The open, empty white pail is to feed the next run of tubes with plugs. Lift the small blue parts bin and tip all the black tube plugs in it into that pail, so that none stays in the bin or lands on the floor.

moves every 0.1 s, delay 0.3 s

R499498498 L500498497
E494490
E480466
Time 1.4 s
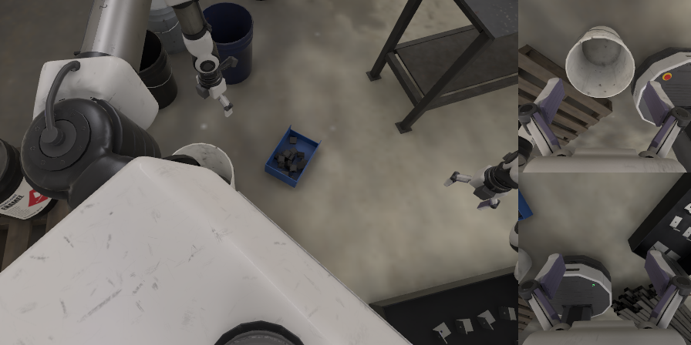C570 R650704307500600500574500433096e607604259 L464699382500600500574500432096e455566371 E542569

R498498497 E464438
E455422
E459429
E473454
hold
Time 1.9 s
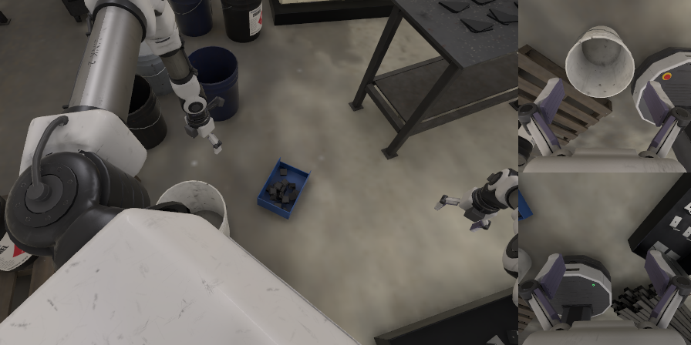C558 R640708321500600500581500442096e603608268 L447702374500600500581500442096e439570362 E535557

hold
hold
hold
hold
hold
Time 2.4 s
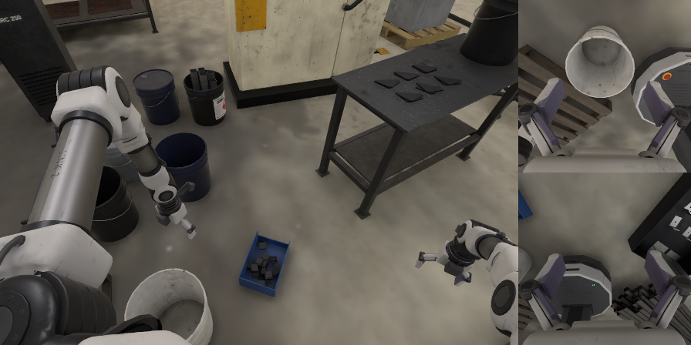C549 R631711332500600500587500450096e599611276 L434705367500600500586500449096e427573354 E530548

L500500498500496501496
L499501500500492503492
L499502501499487504500
L500503502499483504496
L501504502499480505500
L502504502499479505496
L505504501498480504500
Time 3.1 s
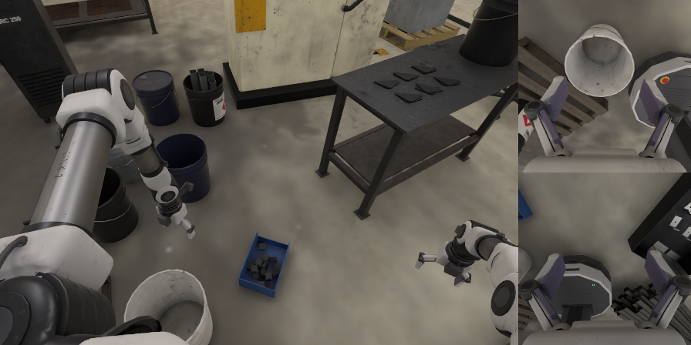C549 R631711332500600500587500450096e599611276 L433707368496600498593503464084e430575355 E530548

L507504501498480503497
L510504501499480502500
L512505500499479502496
L514505500499479501500
L516505499498479501496
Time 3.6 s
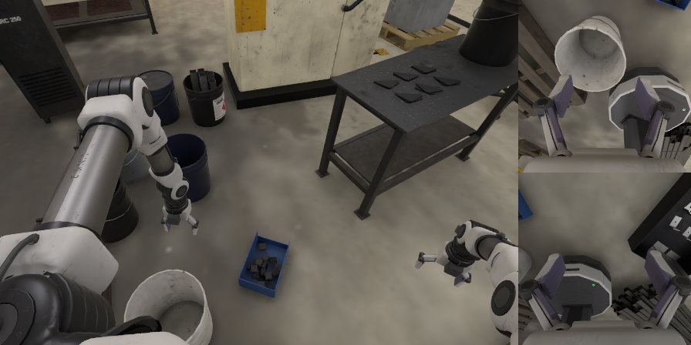C549 R631711332500600500587500450096e599611276 L436710369491599492600509499076e438579356 E530548

L519505499498479500500
L522505499498480499496
L524506500498480498500
L526506500499479497496
L528506500499479496500
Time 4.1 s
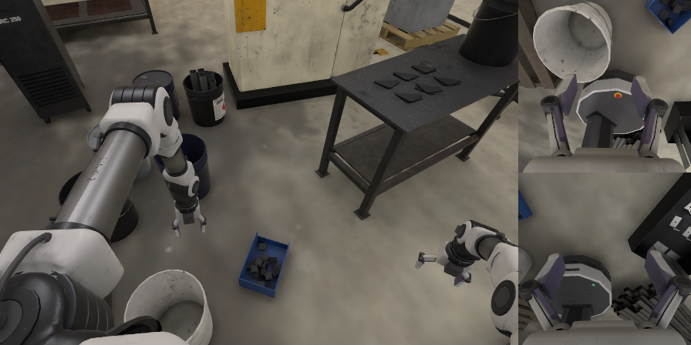C549 R631711332500600500587500450096e599611276 L444714370494599486593511535064e447584356 E530548

L530506501498480495496
L533506502498480494500
L534506502498480494496
L537505502499480493500
L538505503499480493497
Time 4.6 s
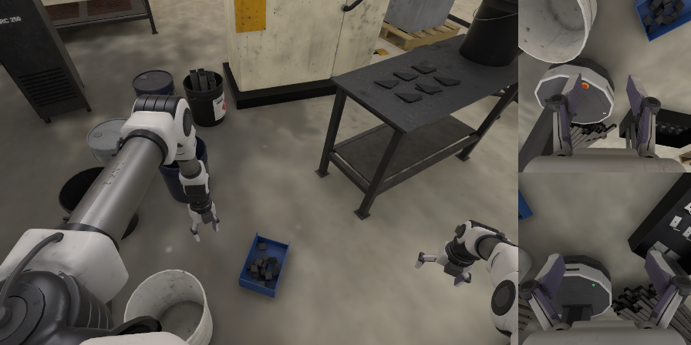C549 R631711332500600500587500450096e599611276 L457717371504598482578508562056e455589355 E530548

L539504504498480492500
L539504504498481491496
L537503504499483491500
L534501505499485492496
L526500504499488493500
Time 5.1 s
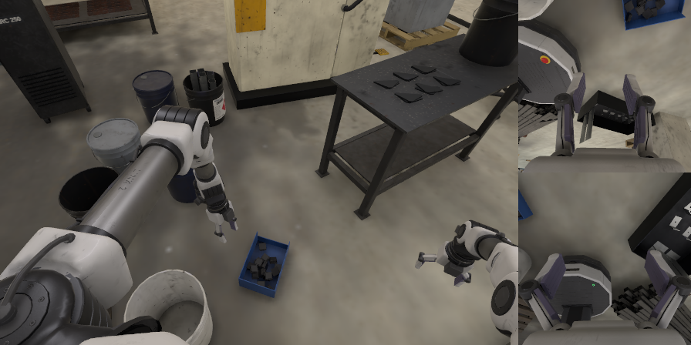C549 R631711332500600500587500450096e598611276 L476720373521596483552503585046e463594353 E530548

L518500502500492495500
L509499500500495497500
L503499500
hold
L499499499
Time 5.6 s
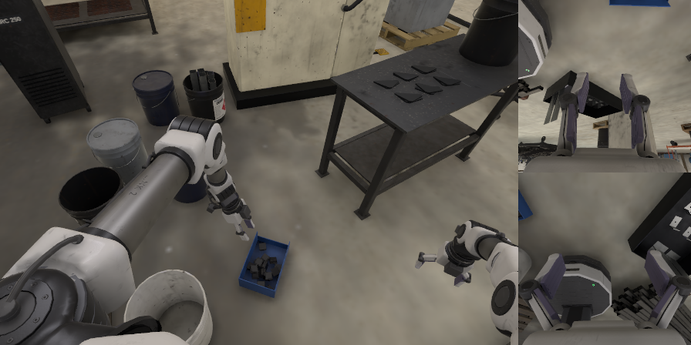C549 R631711332500600500587500450096e598611276 L490721375535593488533500594040e467597352 E530548

hold
R499499497
R499502497e499510498 L500503499e501507499
R499507497e499514498 L500508499e501512499
R499512497e499518499 L500513498e501517499
R499516498e499522498 L500516499e500520499
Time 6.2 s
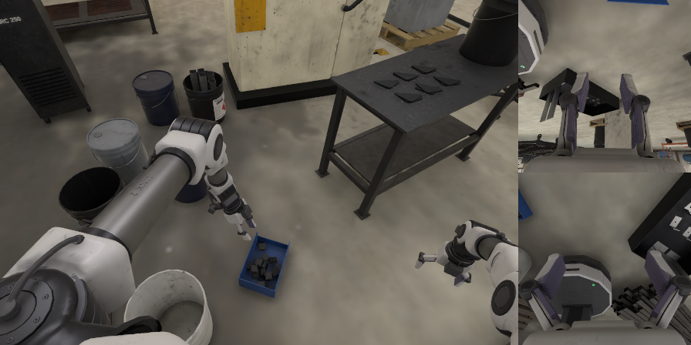C549 R631711332500600500587500450096e598612276 L490721375535593488533500595040e467598352 E530548

R499520498e499527498 L500520499e500524499
R499523498e498533497 L500524499e500528499
R499527497e496543493 L500528498e501533498
R498527497e495548491 L500528498e501533497
R498525497e496542492 L499525498e501530498
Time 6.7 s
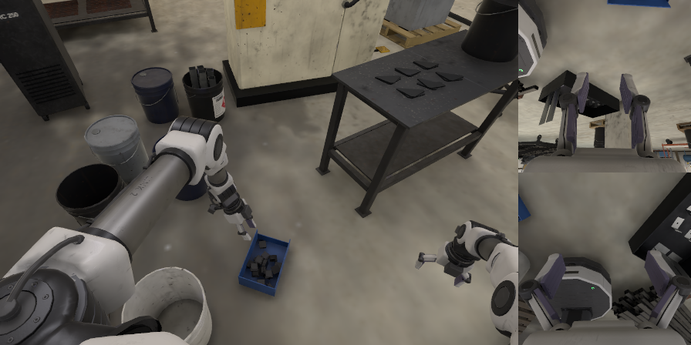C549 R631712332500600500587500450096e598612276 L490722375535593488533500595040e467598352 E530548

R499521497e498531496 L500522499e500526499
R499519497e501521501 L500520500e500524500
R499521497e499526499 L500522499e500526499
R499522497e499529498 L500523499e500527499
R498523497e498532497 L500524499e500528499
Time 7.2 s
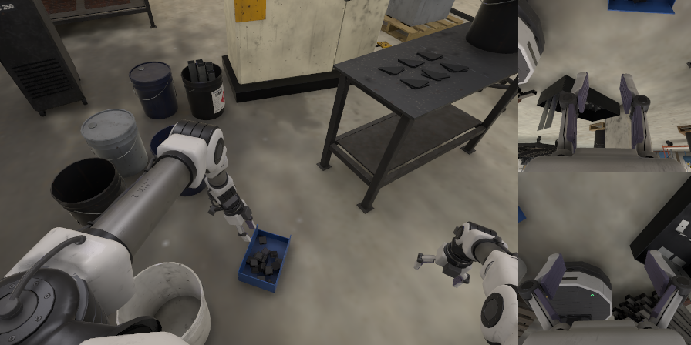C549 R631713332500600500587500450096e597618274 L490723375535593488533500595040e467601351 E530548

R499520498e500521501 L500521499e500525500
R498521497e500521501 L500521499e500525500
R499521497e500524500 L500522499e500526499
R498522497e499528498 L500523499e500527499
R499522497e499528498 L500523499e500527499
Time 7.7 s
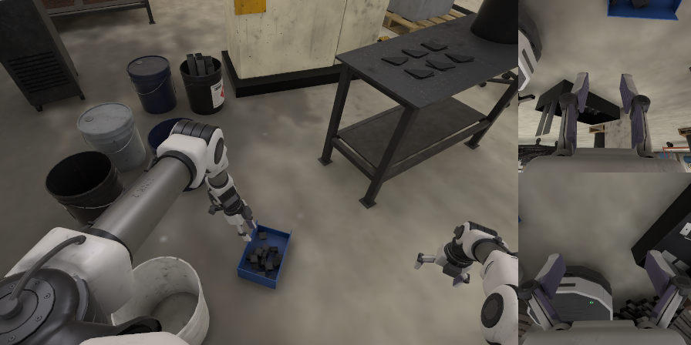C549 R631713332500600500587500450096e597617274 L490723375535593488533500595040e467600352 E530548

R499524497e498534496 L500524499e500529499
R499523497e499531497 L499524499e500528499
R498521497e500524500 L500523499e500526499
R499519498e500520501 L500521499e500524499
R499522497e499529498 L500523499e501527499
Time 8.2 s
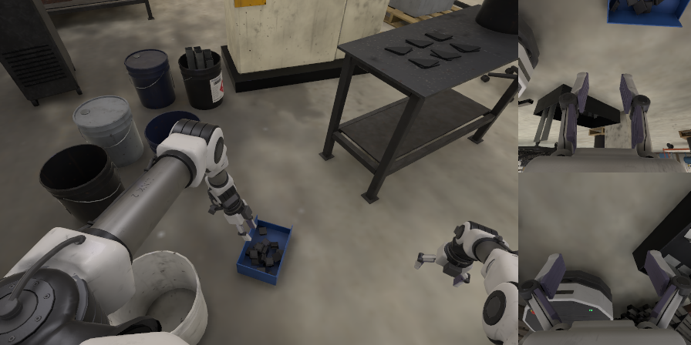C549 R631713332500600500587500450096e597619274 L490723375535593488533500595040e467601352 E530548

R499522497e499528498 L500523499e500526499
R499522497e499527498 L500522499e500526499
R499521498e500525499 L500522499e500526499
R498521497e500523500 L500521499e500525500
R498519498e501517502 L500520499e500523500
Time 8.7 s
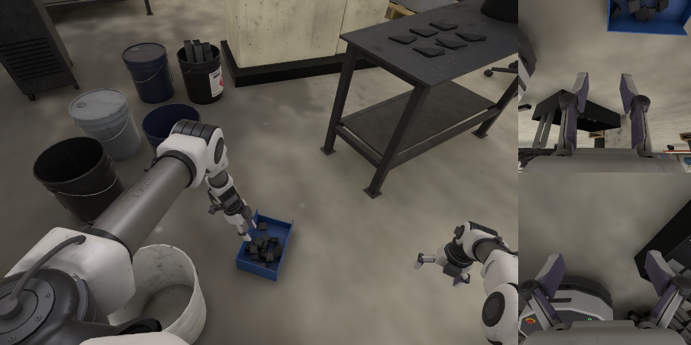C549 R631713332500600500587500450096e597618274 L490723375535593488533500595040e467601352 E530548

R499514498e503508505 L500515499e500519501
R499510497e502507503 L499511499e500515501
R499505497e501508500 L499506499
Re499508498 L500502499
R499499498
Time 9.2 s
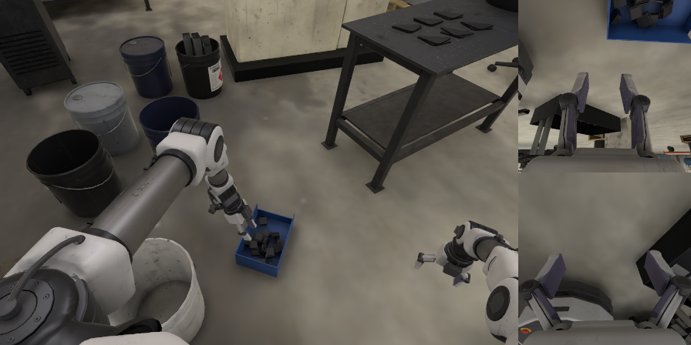C549 R631711332500600500587500450096e599611276 L490721375535593488533500595040e467597352 E530548

R499499498
hold
hold
hold
R499500498e500505499 L500501499
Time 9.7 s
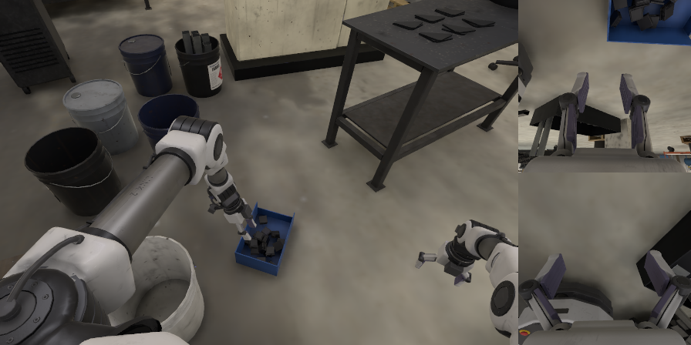C549 R631711332500600500587500450096e598612276 L490721375535593488533500595040e467598352 E530548

R499505498e500510499 L500506499e500510499
R499512498e499517499 L500513499e500517499
R499519498e499524498 L500519500e500523499
R499524498e498532497 L500524500e500528499
R499528498e496544493 L500528499e501532498
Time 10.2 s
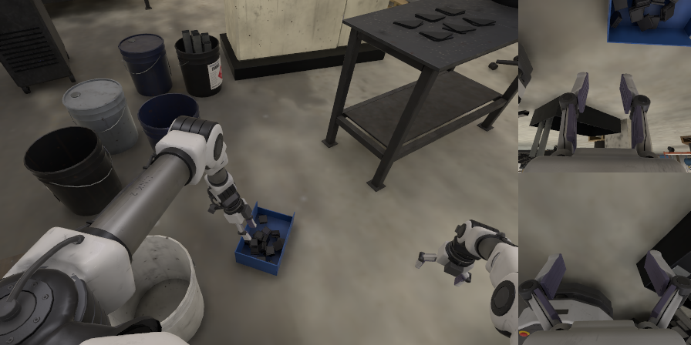C549 R631711332500600500587500450096e599610276 L490721375535593488533500595040e467597352 E530548

R499527498e496544492 L500527499e501531498
R499525498e496541493 L500526499e500530498
R499522498e498532496 L500523499e500527499
R499521498e500523500 L500521499e500525499
R499521498e500525499 L500522500e500525500
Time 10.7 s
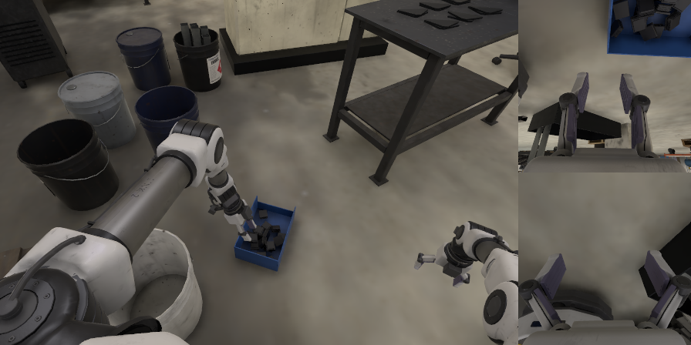C549 R631713332500600500587500450096e597616274 L490723375535593488533500595040e467598352 E530548

R499521498e500526499 L500522500e500526499
R499522498e499526499 L499522499e500526499
R499521498e500524500 L500521499e500525500
R499521498e500524499 L500522499e500525499
R499521498e500525499 L500522499e500526499
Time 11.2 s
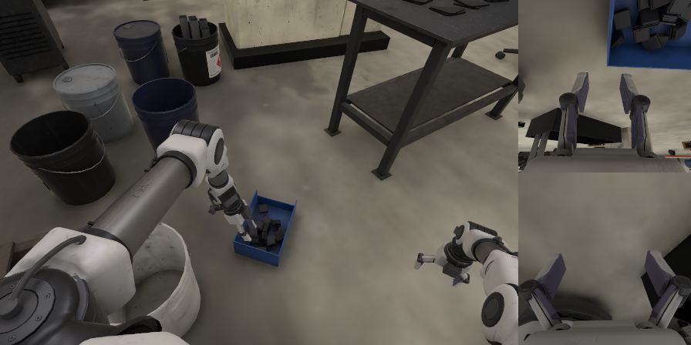C549 R631713332500600500587500450096e597616274 L490723375535593488533500595040e467598352 E530548

R499521498e500525499 L500522500e500526499
R499520498e500522500 L500521500e500524500
R499516498e503511504 L500517500e500520501
R499510498e503504505 L500511499e500514501
hold
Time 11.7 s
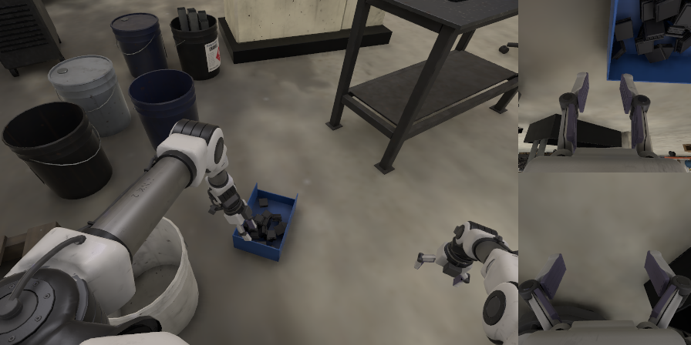C549 R631713332500600500587500450096e598616275 L490723375535593488533500595040e467599352 E530548

R499500498
R499499498
hold
hold
hold
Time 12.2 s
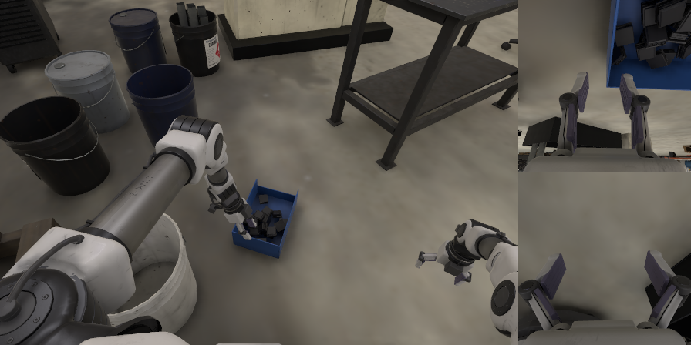C549 R631711332500600500587500450096e599612276 L490721375535593488533500595040e467597352 E530548

L498505503
L497512506
L496521508
L496526508
L497531506
L498533503
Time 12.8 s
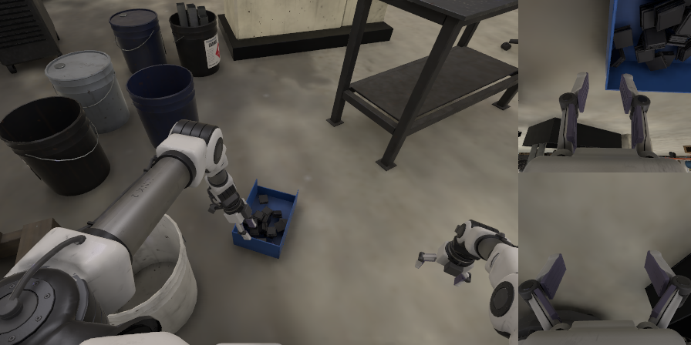C549 R631711332500600500587500450096e598612276 L489725377535593488533500594040e467604351 E530548

L500531501
L500526500
L500519500501500499500
L500512499
L500505499
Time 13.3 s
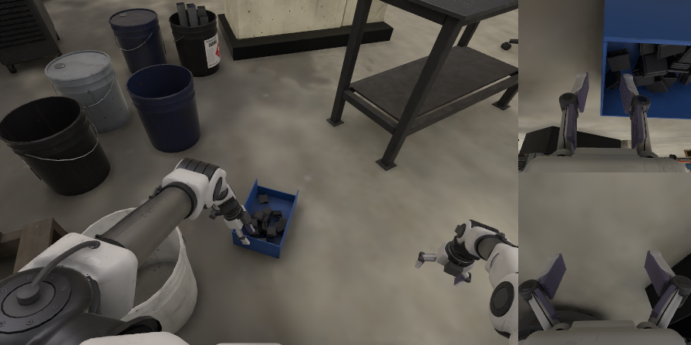C549 R631711332500600500587500450096e599612276 L488740379535593487533501594040e464626341 E530548

L500501499501500500500
hold
L500499499501500500460
hold
L500498499500500500500
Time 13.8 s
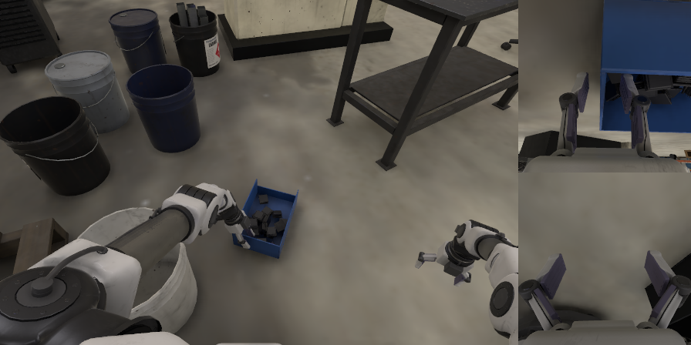C549 R631711332500600500587500450096e599612276 L488745379535593488533500594040e462633337 E530548

hold
hold
hold
hold
hold
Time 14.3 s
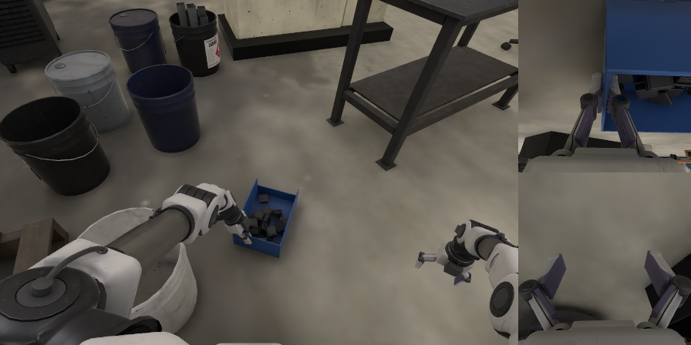C549 R631711332500600500587500450096e598612276 L488745379535593488533500594003e462633337 E530548

hold
L500494500
L500488500
L500477500500501500500
L499467500500503500500
L496454505500506499500
L491444508498510499500
L487441510498514499500
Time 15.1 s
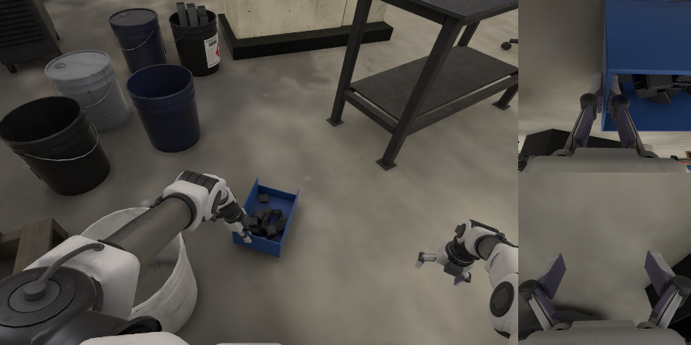C549 R631711332500600500587500450096e598612276 L488738379534593486534501594004e465621344 E530548

L482442511499517499500
L478445511500518498500
L474446512501518498500
L472448512502518498500
L470448511502519498500
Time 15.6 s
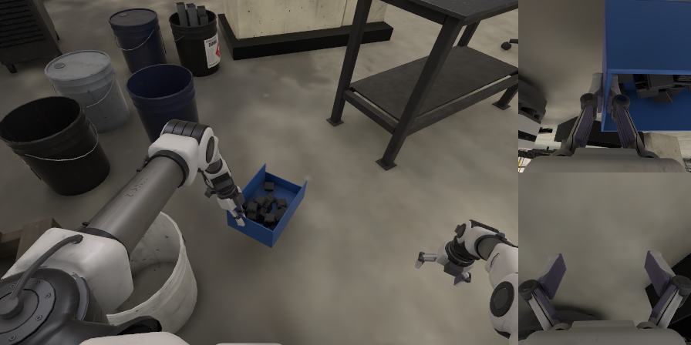C549 R631711332500600500587500450096e599612276 L481712383530592474556505582004e461595354 E530548

L467449510502519498500
L466451509502519498500
L464452508502518498500
L462452507501519499500
L460454506501519499500
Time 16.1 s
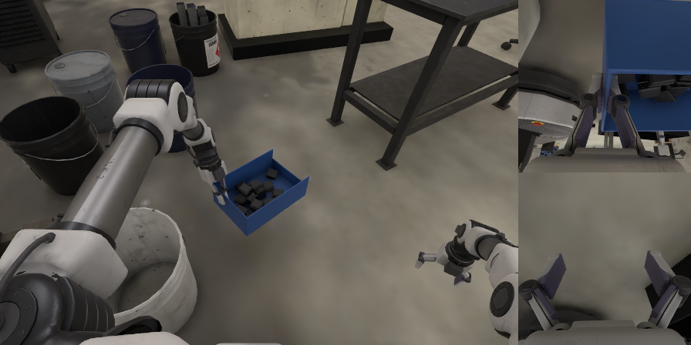C549 R631711332500600500587500450096e599612276 L466688388521592467580503560004e449576356 E530548

L459455504502519499500
L458457502502519499500
L456458501501519499500
L454461499500519499500
L453464497500519500500
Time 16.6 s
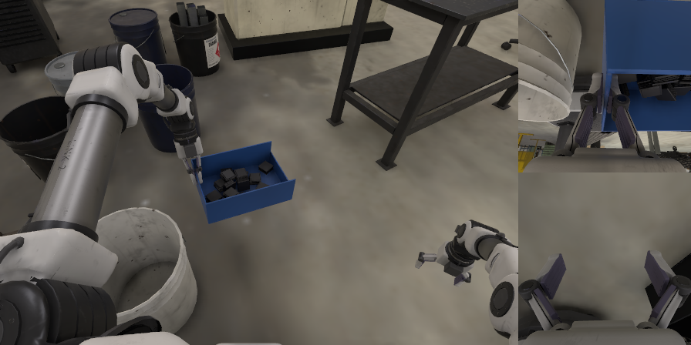C549 R631711332500600500587500450096e599612276 L446666391509593464595502530004e435560354 E530548

L452466496500520501500
L452469495500519502500
L452473494500519502500
L452475493500519503500
L453478493499519503500
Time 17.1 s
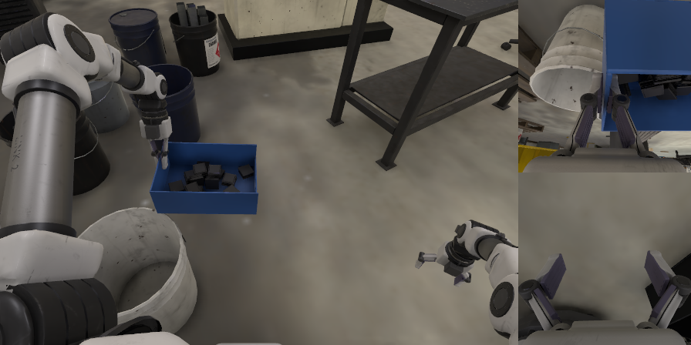C549 R631711332500600500587500450096e599612276 L421649390492593464600506493004e419550348 E530548

L453479493499518504500
L454482493499518505500
L456483493499518506500
L458484493498518507500
L460485493498516507500
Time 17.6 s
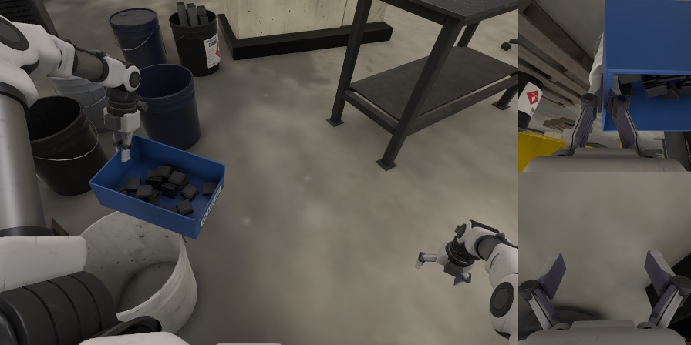C549 R631711332500600500587500450096e599612276 L400640388475592469592513463004e402547339 E530548

L467487494499513507500
L475489495499511507500
L483490496499508506500
L489492496499505504500
hold
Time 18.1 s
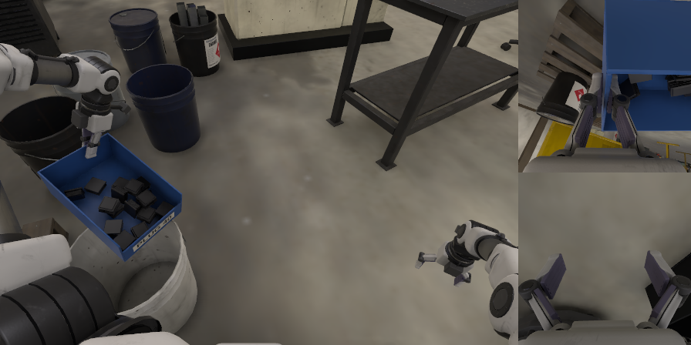C549 R631711332500600500587500450096e599612276 L382635386455587479576525440004e388550330 E530548

hold
L499497498
hold
L500497498
hold
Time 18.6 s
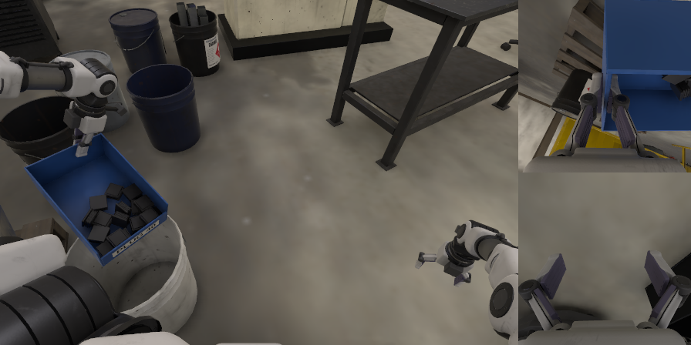C549 R631711332500600500587500450096e599612276 L379633385450585481572529437004e385551328 E530548

hold
L500496496
L500496495
hold
hold
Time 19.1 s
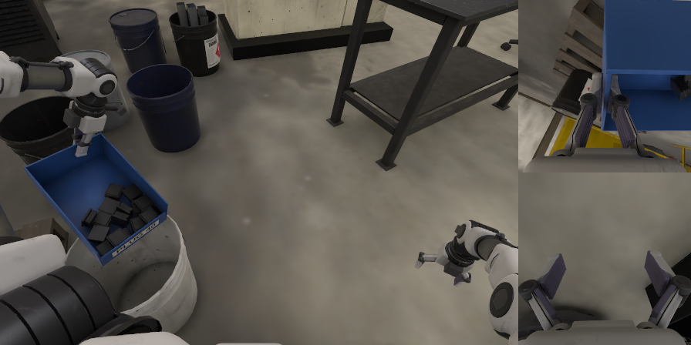C549 R631711332500600500587500450096e599612276 L379633385450585481572529437004e385551328 E530548

L501496498498500500500
L501493496500501503500
L501490494501502506500
L502487492503502510500
L503483491505502513500
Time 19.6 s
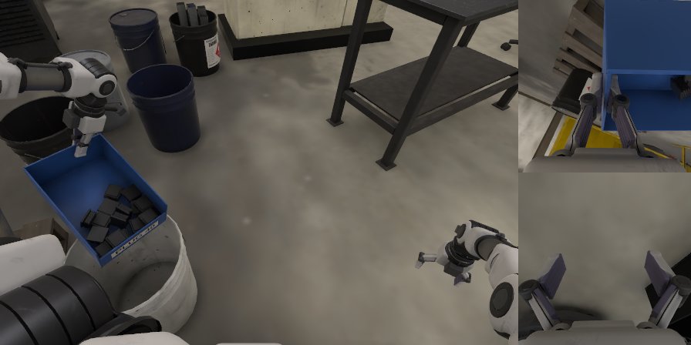C549 R631711332500600500587500450096e599612276 L379632384448584482571531437004e384551327 E530548

L506481489506502515500
L508481486507501516500
L511482484507500516500
L514483482507499516500
L517483480507499516500
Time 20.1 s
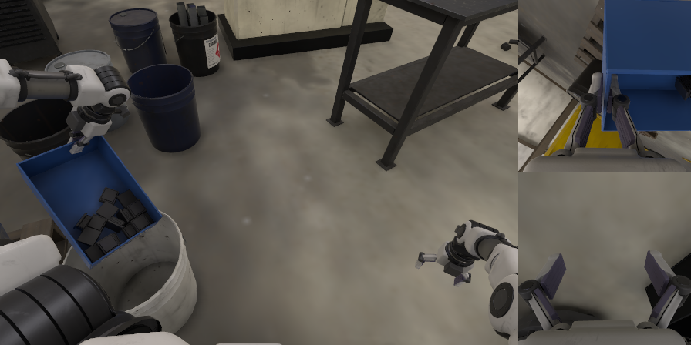C549 R631711332500600500587500450096e599612276 L382625380426567497556559441004e382552325 E530548

L519484477508498516500
L522486475508498515500
L524489473508497515500
L527491471509497516500
L528492470510496516500
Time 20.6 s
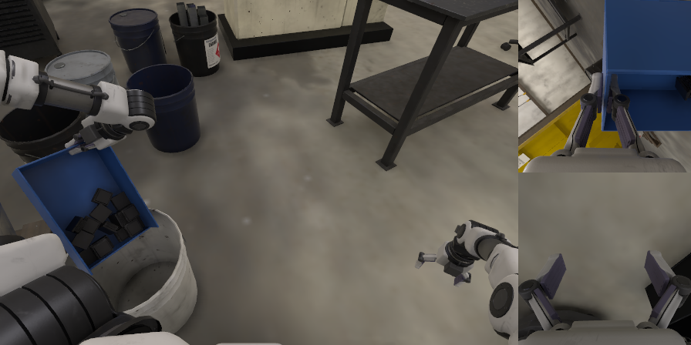C549 R631711332500600500587500450096e599612276 L390619371411546505539579453003e391544330 E530548

L530495470510496516500
L531497471510496515500
L532500471510497516500
L531501472510497515500
L531503473510497515500
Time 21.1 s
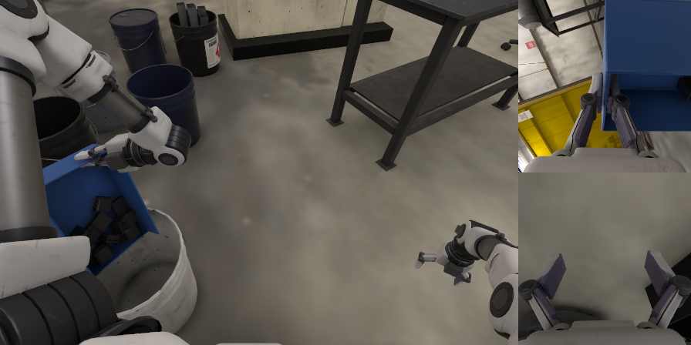C549 R631711332500600500587500450096e599612276 L405616357402519507516595472003e425535343 E530548

L530504474510497514500
L529506475510498513500
L529506476510498513500
L529507476510498513500
L528508476510499514500
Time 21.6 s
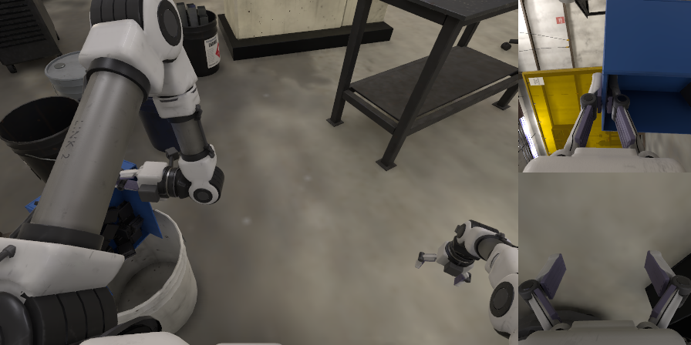C549 R631711332500600500587500450096e599612276 L419618344400494506493599491003e465544349 E530548

L528509476510500514500
L528510476510500514500
L527511476510500513500
L527512476510500513500
L527512477510500513500
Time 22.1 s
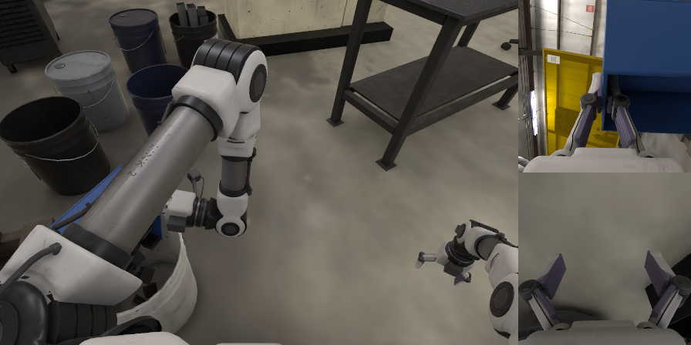C549 R631711332500600500587500450096e598612276 L434623333404471503471595508003e492561344 E530548

L525511477510500512500
L521510481508501510500
L516507485506501508500
L509504491
L503501496502499502500
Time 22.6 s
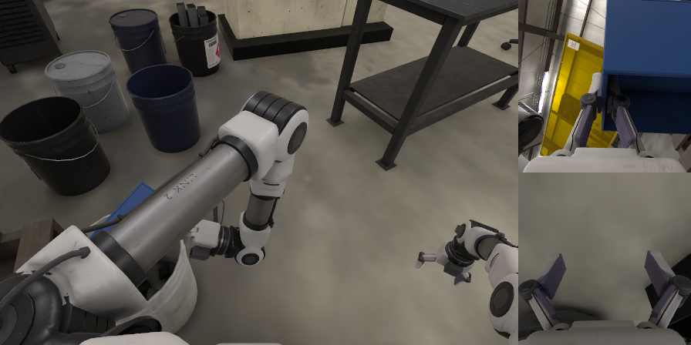C549 R631711332500600500587500450096e598612276 L447629322413451499452584525003e506578336 E530548

hold
L499500499
hold
L499499499500500502500
hold
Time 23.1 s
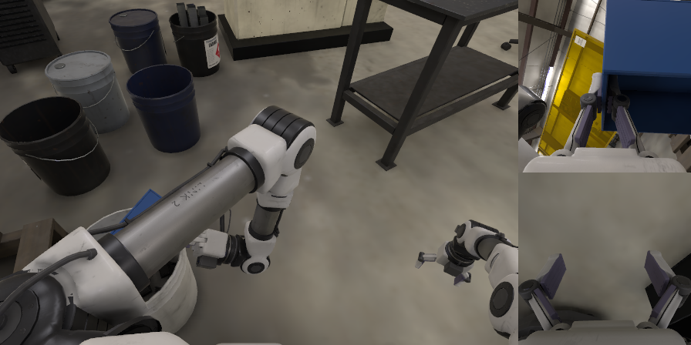C549 R631711332500600500587500450096e598612276 L449630320414449497450583526003e507581335 E530548

hold
L494493506499498498500
L488487512497495495500
L481479518494492491500
L476475521492491487500
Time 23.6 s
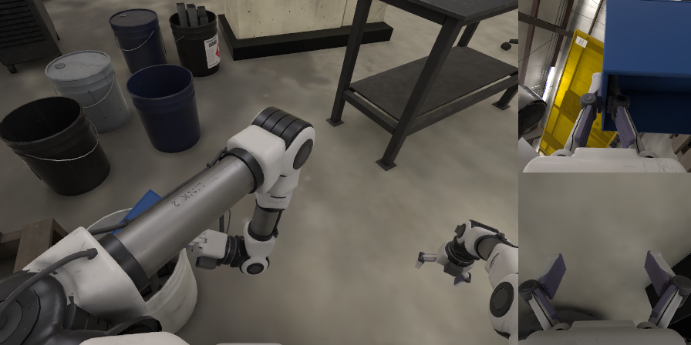C549 R631711332500600500587500450096e598612276 L448629321414449497450583525003e506580336 E530548

L474471523492491485500
L474472523492492485500
L475472522492492484500
L477473520492492484500
L480474518492492483500
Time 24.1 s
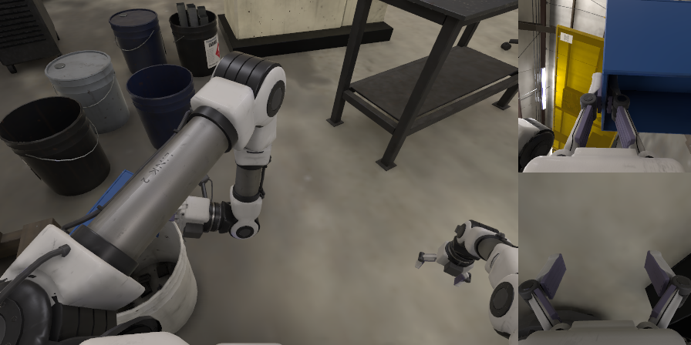C549 R631711332500600500587500450096e598612276 L435616332405472487471596506003e490556344 E530548

L481476518493493483500
L484479517494494482500
L487482516495494482500
L491485515497493482500
L493488514498493482500
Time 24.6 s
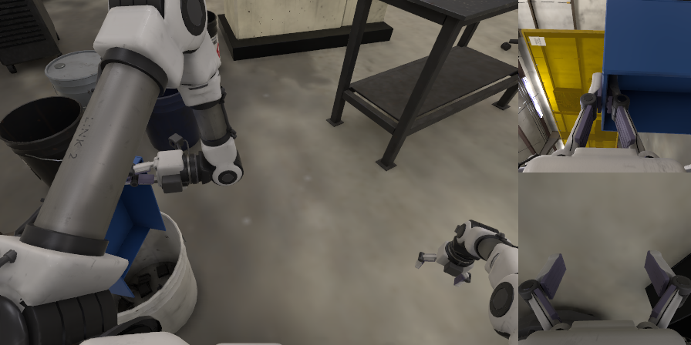C549 R631711332500600500587500450096e599612276 L426606341403498477500600492003e462531343 E530548

L495491514498493482500
L497494514498493481500
L501499514499493481500
L504504514501493482500
L507510515501492482500
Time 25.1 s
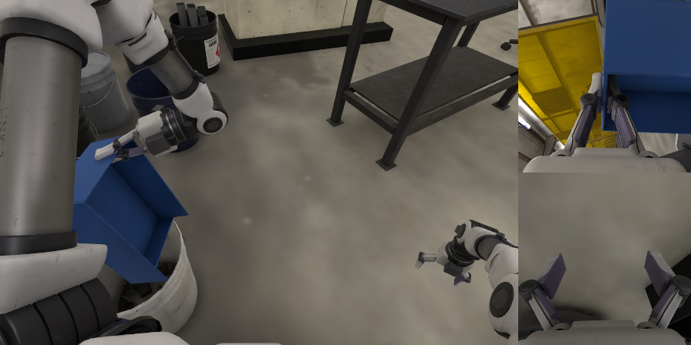C549 R631711332500600500587500450096e599612276 L423601349413531462537592490003e441520337 E530548

L509515515502491482500
L512523515502490482500
L515529515503490482500
L518536516504489482500
L521541516504487483500
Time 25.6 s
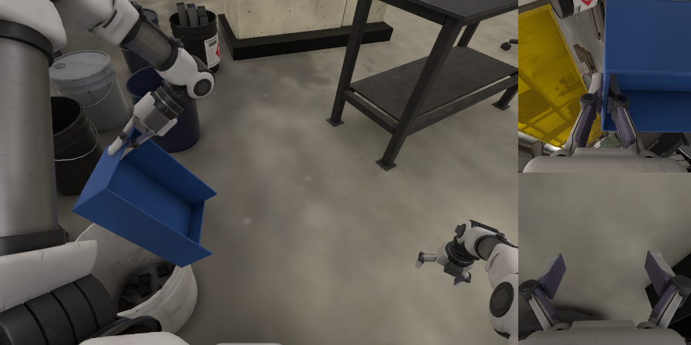C549 R631711332500600500587500450096e599612276 L427608356431554452563578498003e433522337 E530548

L525546516505486485500
L528550515505486486500
L529551514506486487500
L530552513506485487500
L530552512506485489500
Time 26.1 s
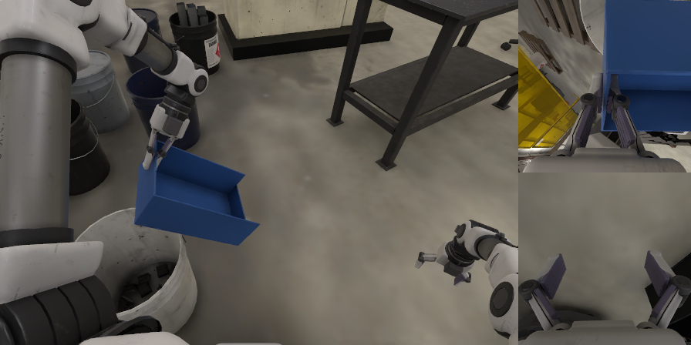C549 R631711332500600500587500450096e599612276 L438629365460573444579558519003e435533345 E530548

L531552511506486490500
L531552509506486491500
L531552509506485492500
L531552508507485493500
L531553507507485493500
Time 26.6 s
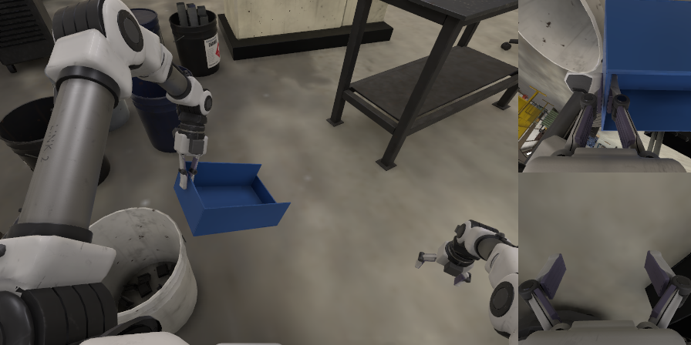C549 R631711332500600500587500450096e599612276 L453656371488583445580540544003e444550352 E530548

L531553506507485493500
L530553506507485494500
L530552506507485495500
L529553505508485495500
L528554504508485495500
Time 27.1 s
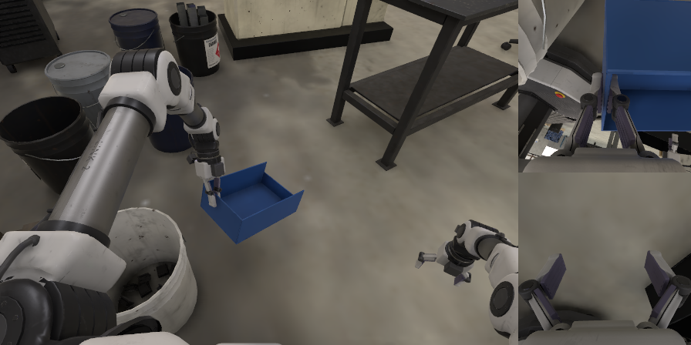C549 R631711332500600500587500450096e599612276 L468683376510588454569527567003e454570356 E530548

L527555504508485496500
L525555503508485496500
L523556502508485496500
L518555500508487497500
L515554499508488497500
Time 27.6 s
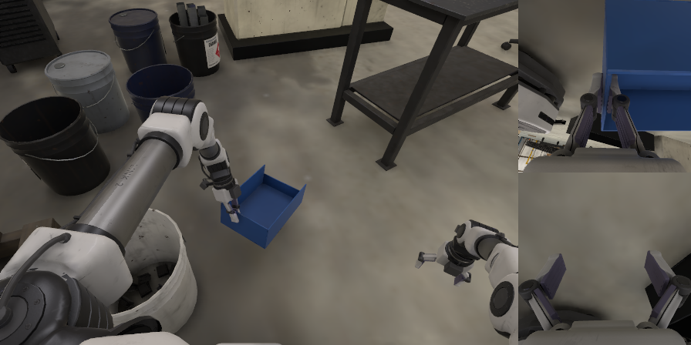C549 R631711332500600500587500450096e598612276 L482711379526592470550514585003e463593354 E530548

L510546498508491497500
L505535497506494498500
L503518497504497499500
hold
hold
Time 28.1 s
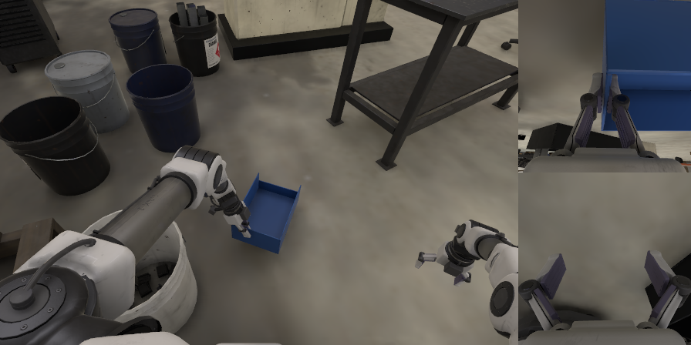C549 R631711332500600500587500450096e598612276 L488735379534593486534502594003e466617346 E530548

L500498499501500499500
hold
L500498500501500498500
hold
hold
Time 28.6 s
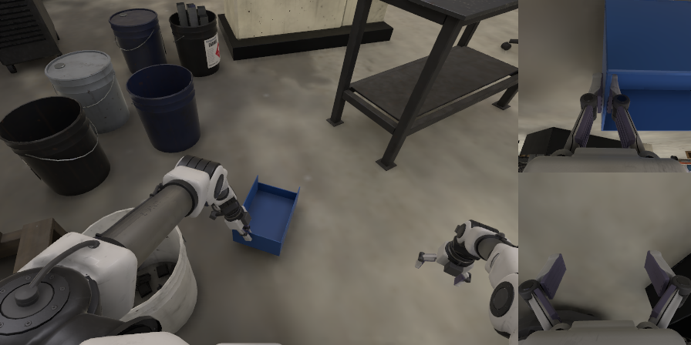C549 R631711332500600500587500450096e599612276 L489737378534593487533501594004e466618345 E530548

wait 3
L500499502502500499500
L500499503
hold
hold
L500508500
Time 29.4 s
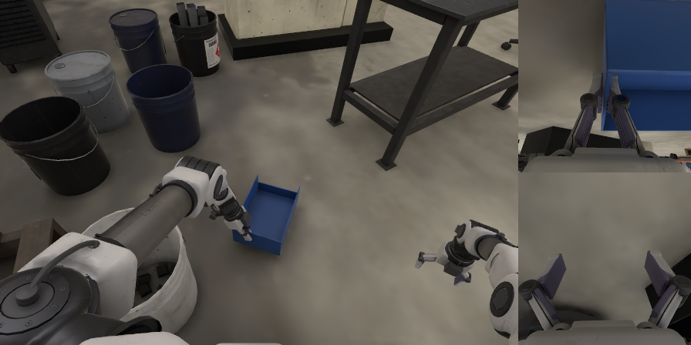C549 R631711332500600500587500450096e599612276 L489737379535593488533500594003e465619345 E530548

L500517500
L500519500
L500513501
L500506500
hold
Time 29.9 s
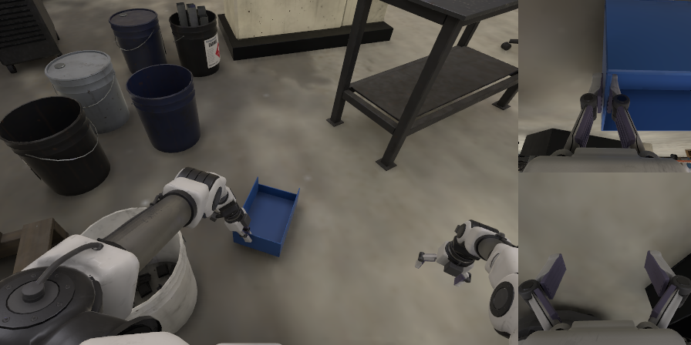C549 R631711332500600500587500450096e599612276 L489743379535593487533500594003e464628340 E530548

hold
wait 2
L499498499500500501500
hold
L499498498
hold
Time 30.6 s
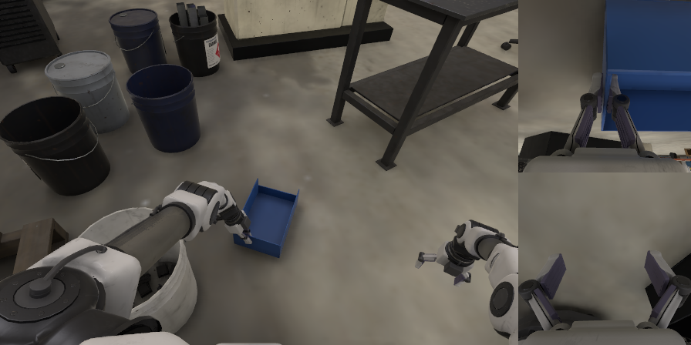C549 R631711332500600500587500450096e598612276 L489745379536593488533499594003e463632338 E530548

hold
hold
L500498500499500500532
hold
hold
hold
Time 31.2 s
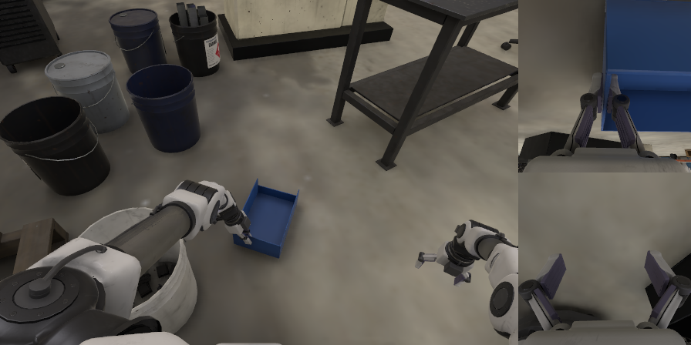C549 R631711332500600500587500450096e598612276 L488745379536593488533499594006e463632338 E530548

hold
hold
L500493499
L500484499
L500471499500500500540
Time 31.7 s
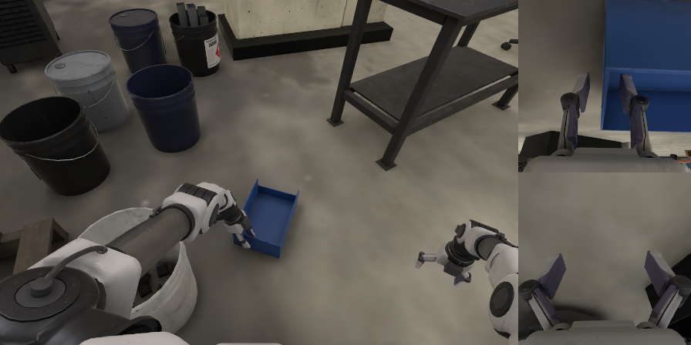C549 R631711332500600500587500450096e598612276 L488745379535593487533500594038e463633337 E530548

L500459499500500500540
L499450497500500500540
L498448494500500500534
L497450490
L496453486
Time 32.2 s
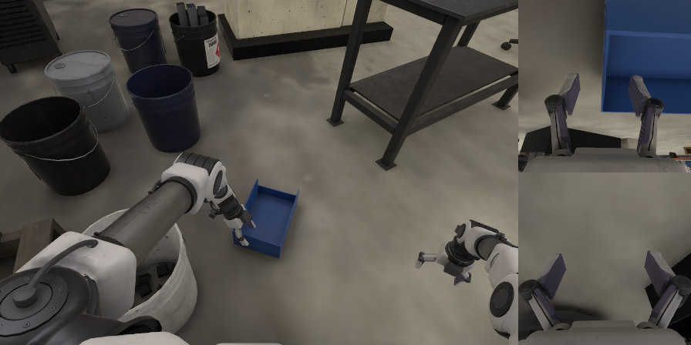C549 R631711332500600500587500450096e598612276 L488728379536593489533499594084e466609349 E530548

L496459484
L495469485
L497480489
hold
hold
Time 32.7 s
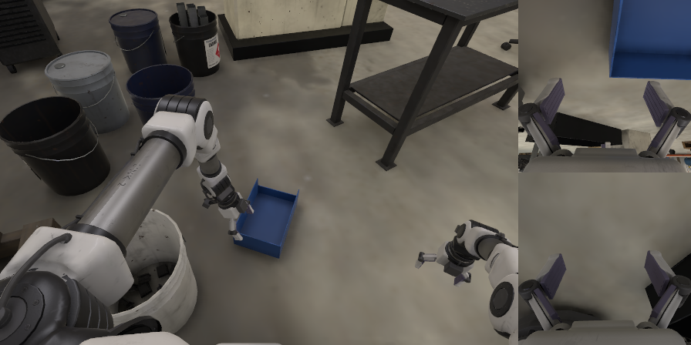C549 R631711332500600500587500450096e598612276 L487709373536593489533499594096e462583355 E530548

hold
hold
hold
hold
hold
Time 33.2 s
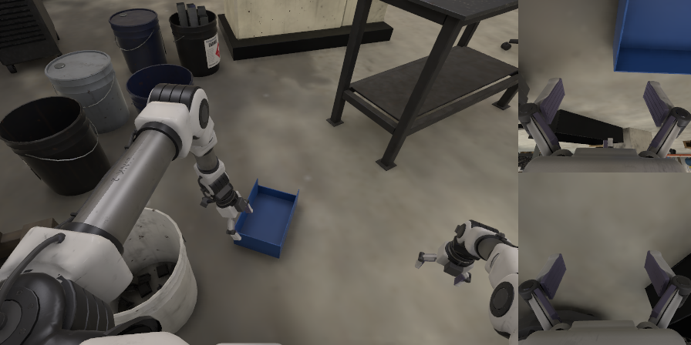C549 R631711332500600500587500450096e599612276 L486707372536593488533499594096e462581355 E530548

hold
hold
hold
hold
hold
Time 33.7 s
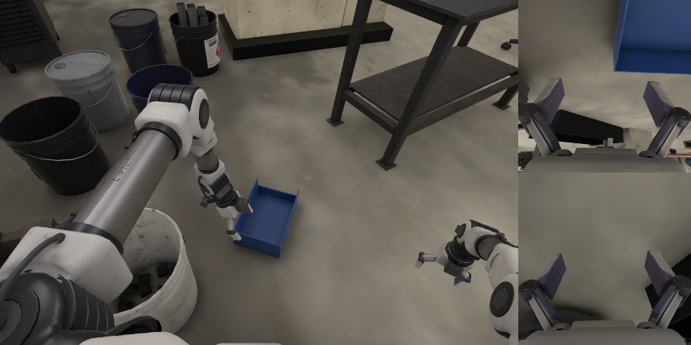C549 R631711332500600500587500450096e599612276 L486707372536593488533500594096e462581355 E530548

hold
hold
hold
hold
hold
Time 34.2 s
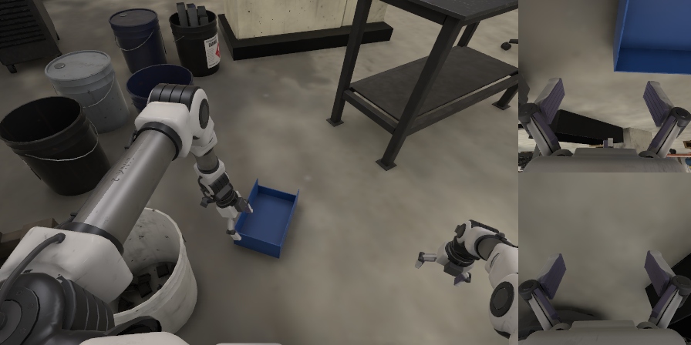C549 R631711332500600500587500450096e599612276 L486707372536593488533500594096e462581355 E530548

done
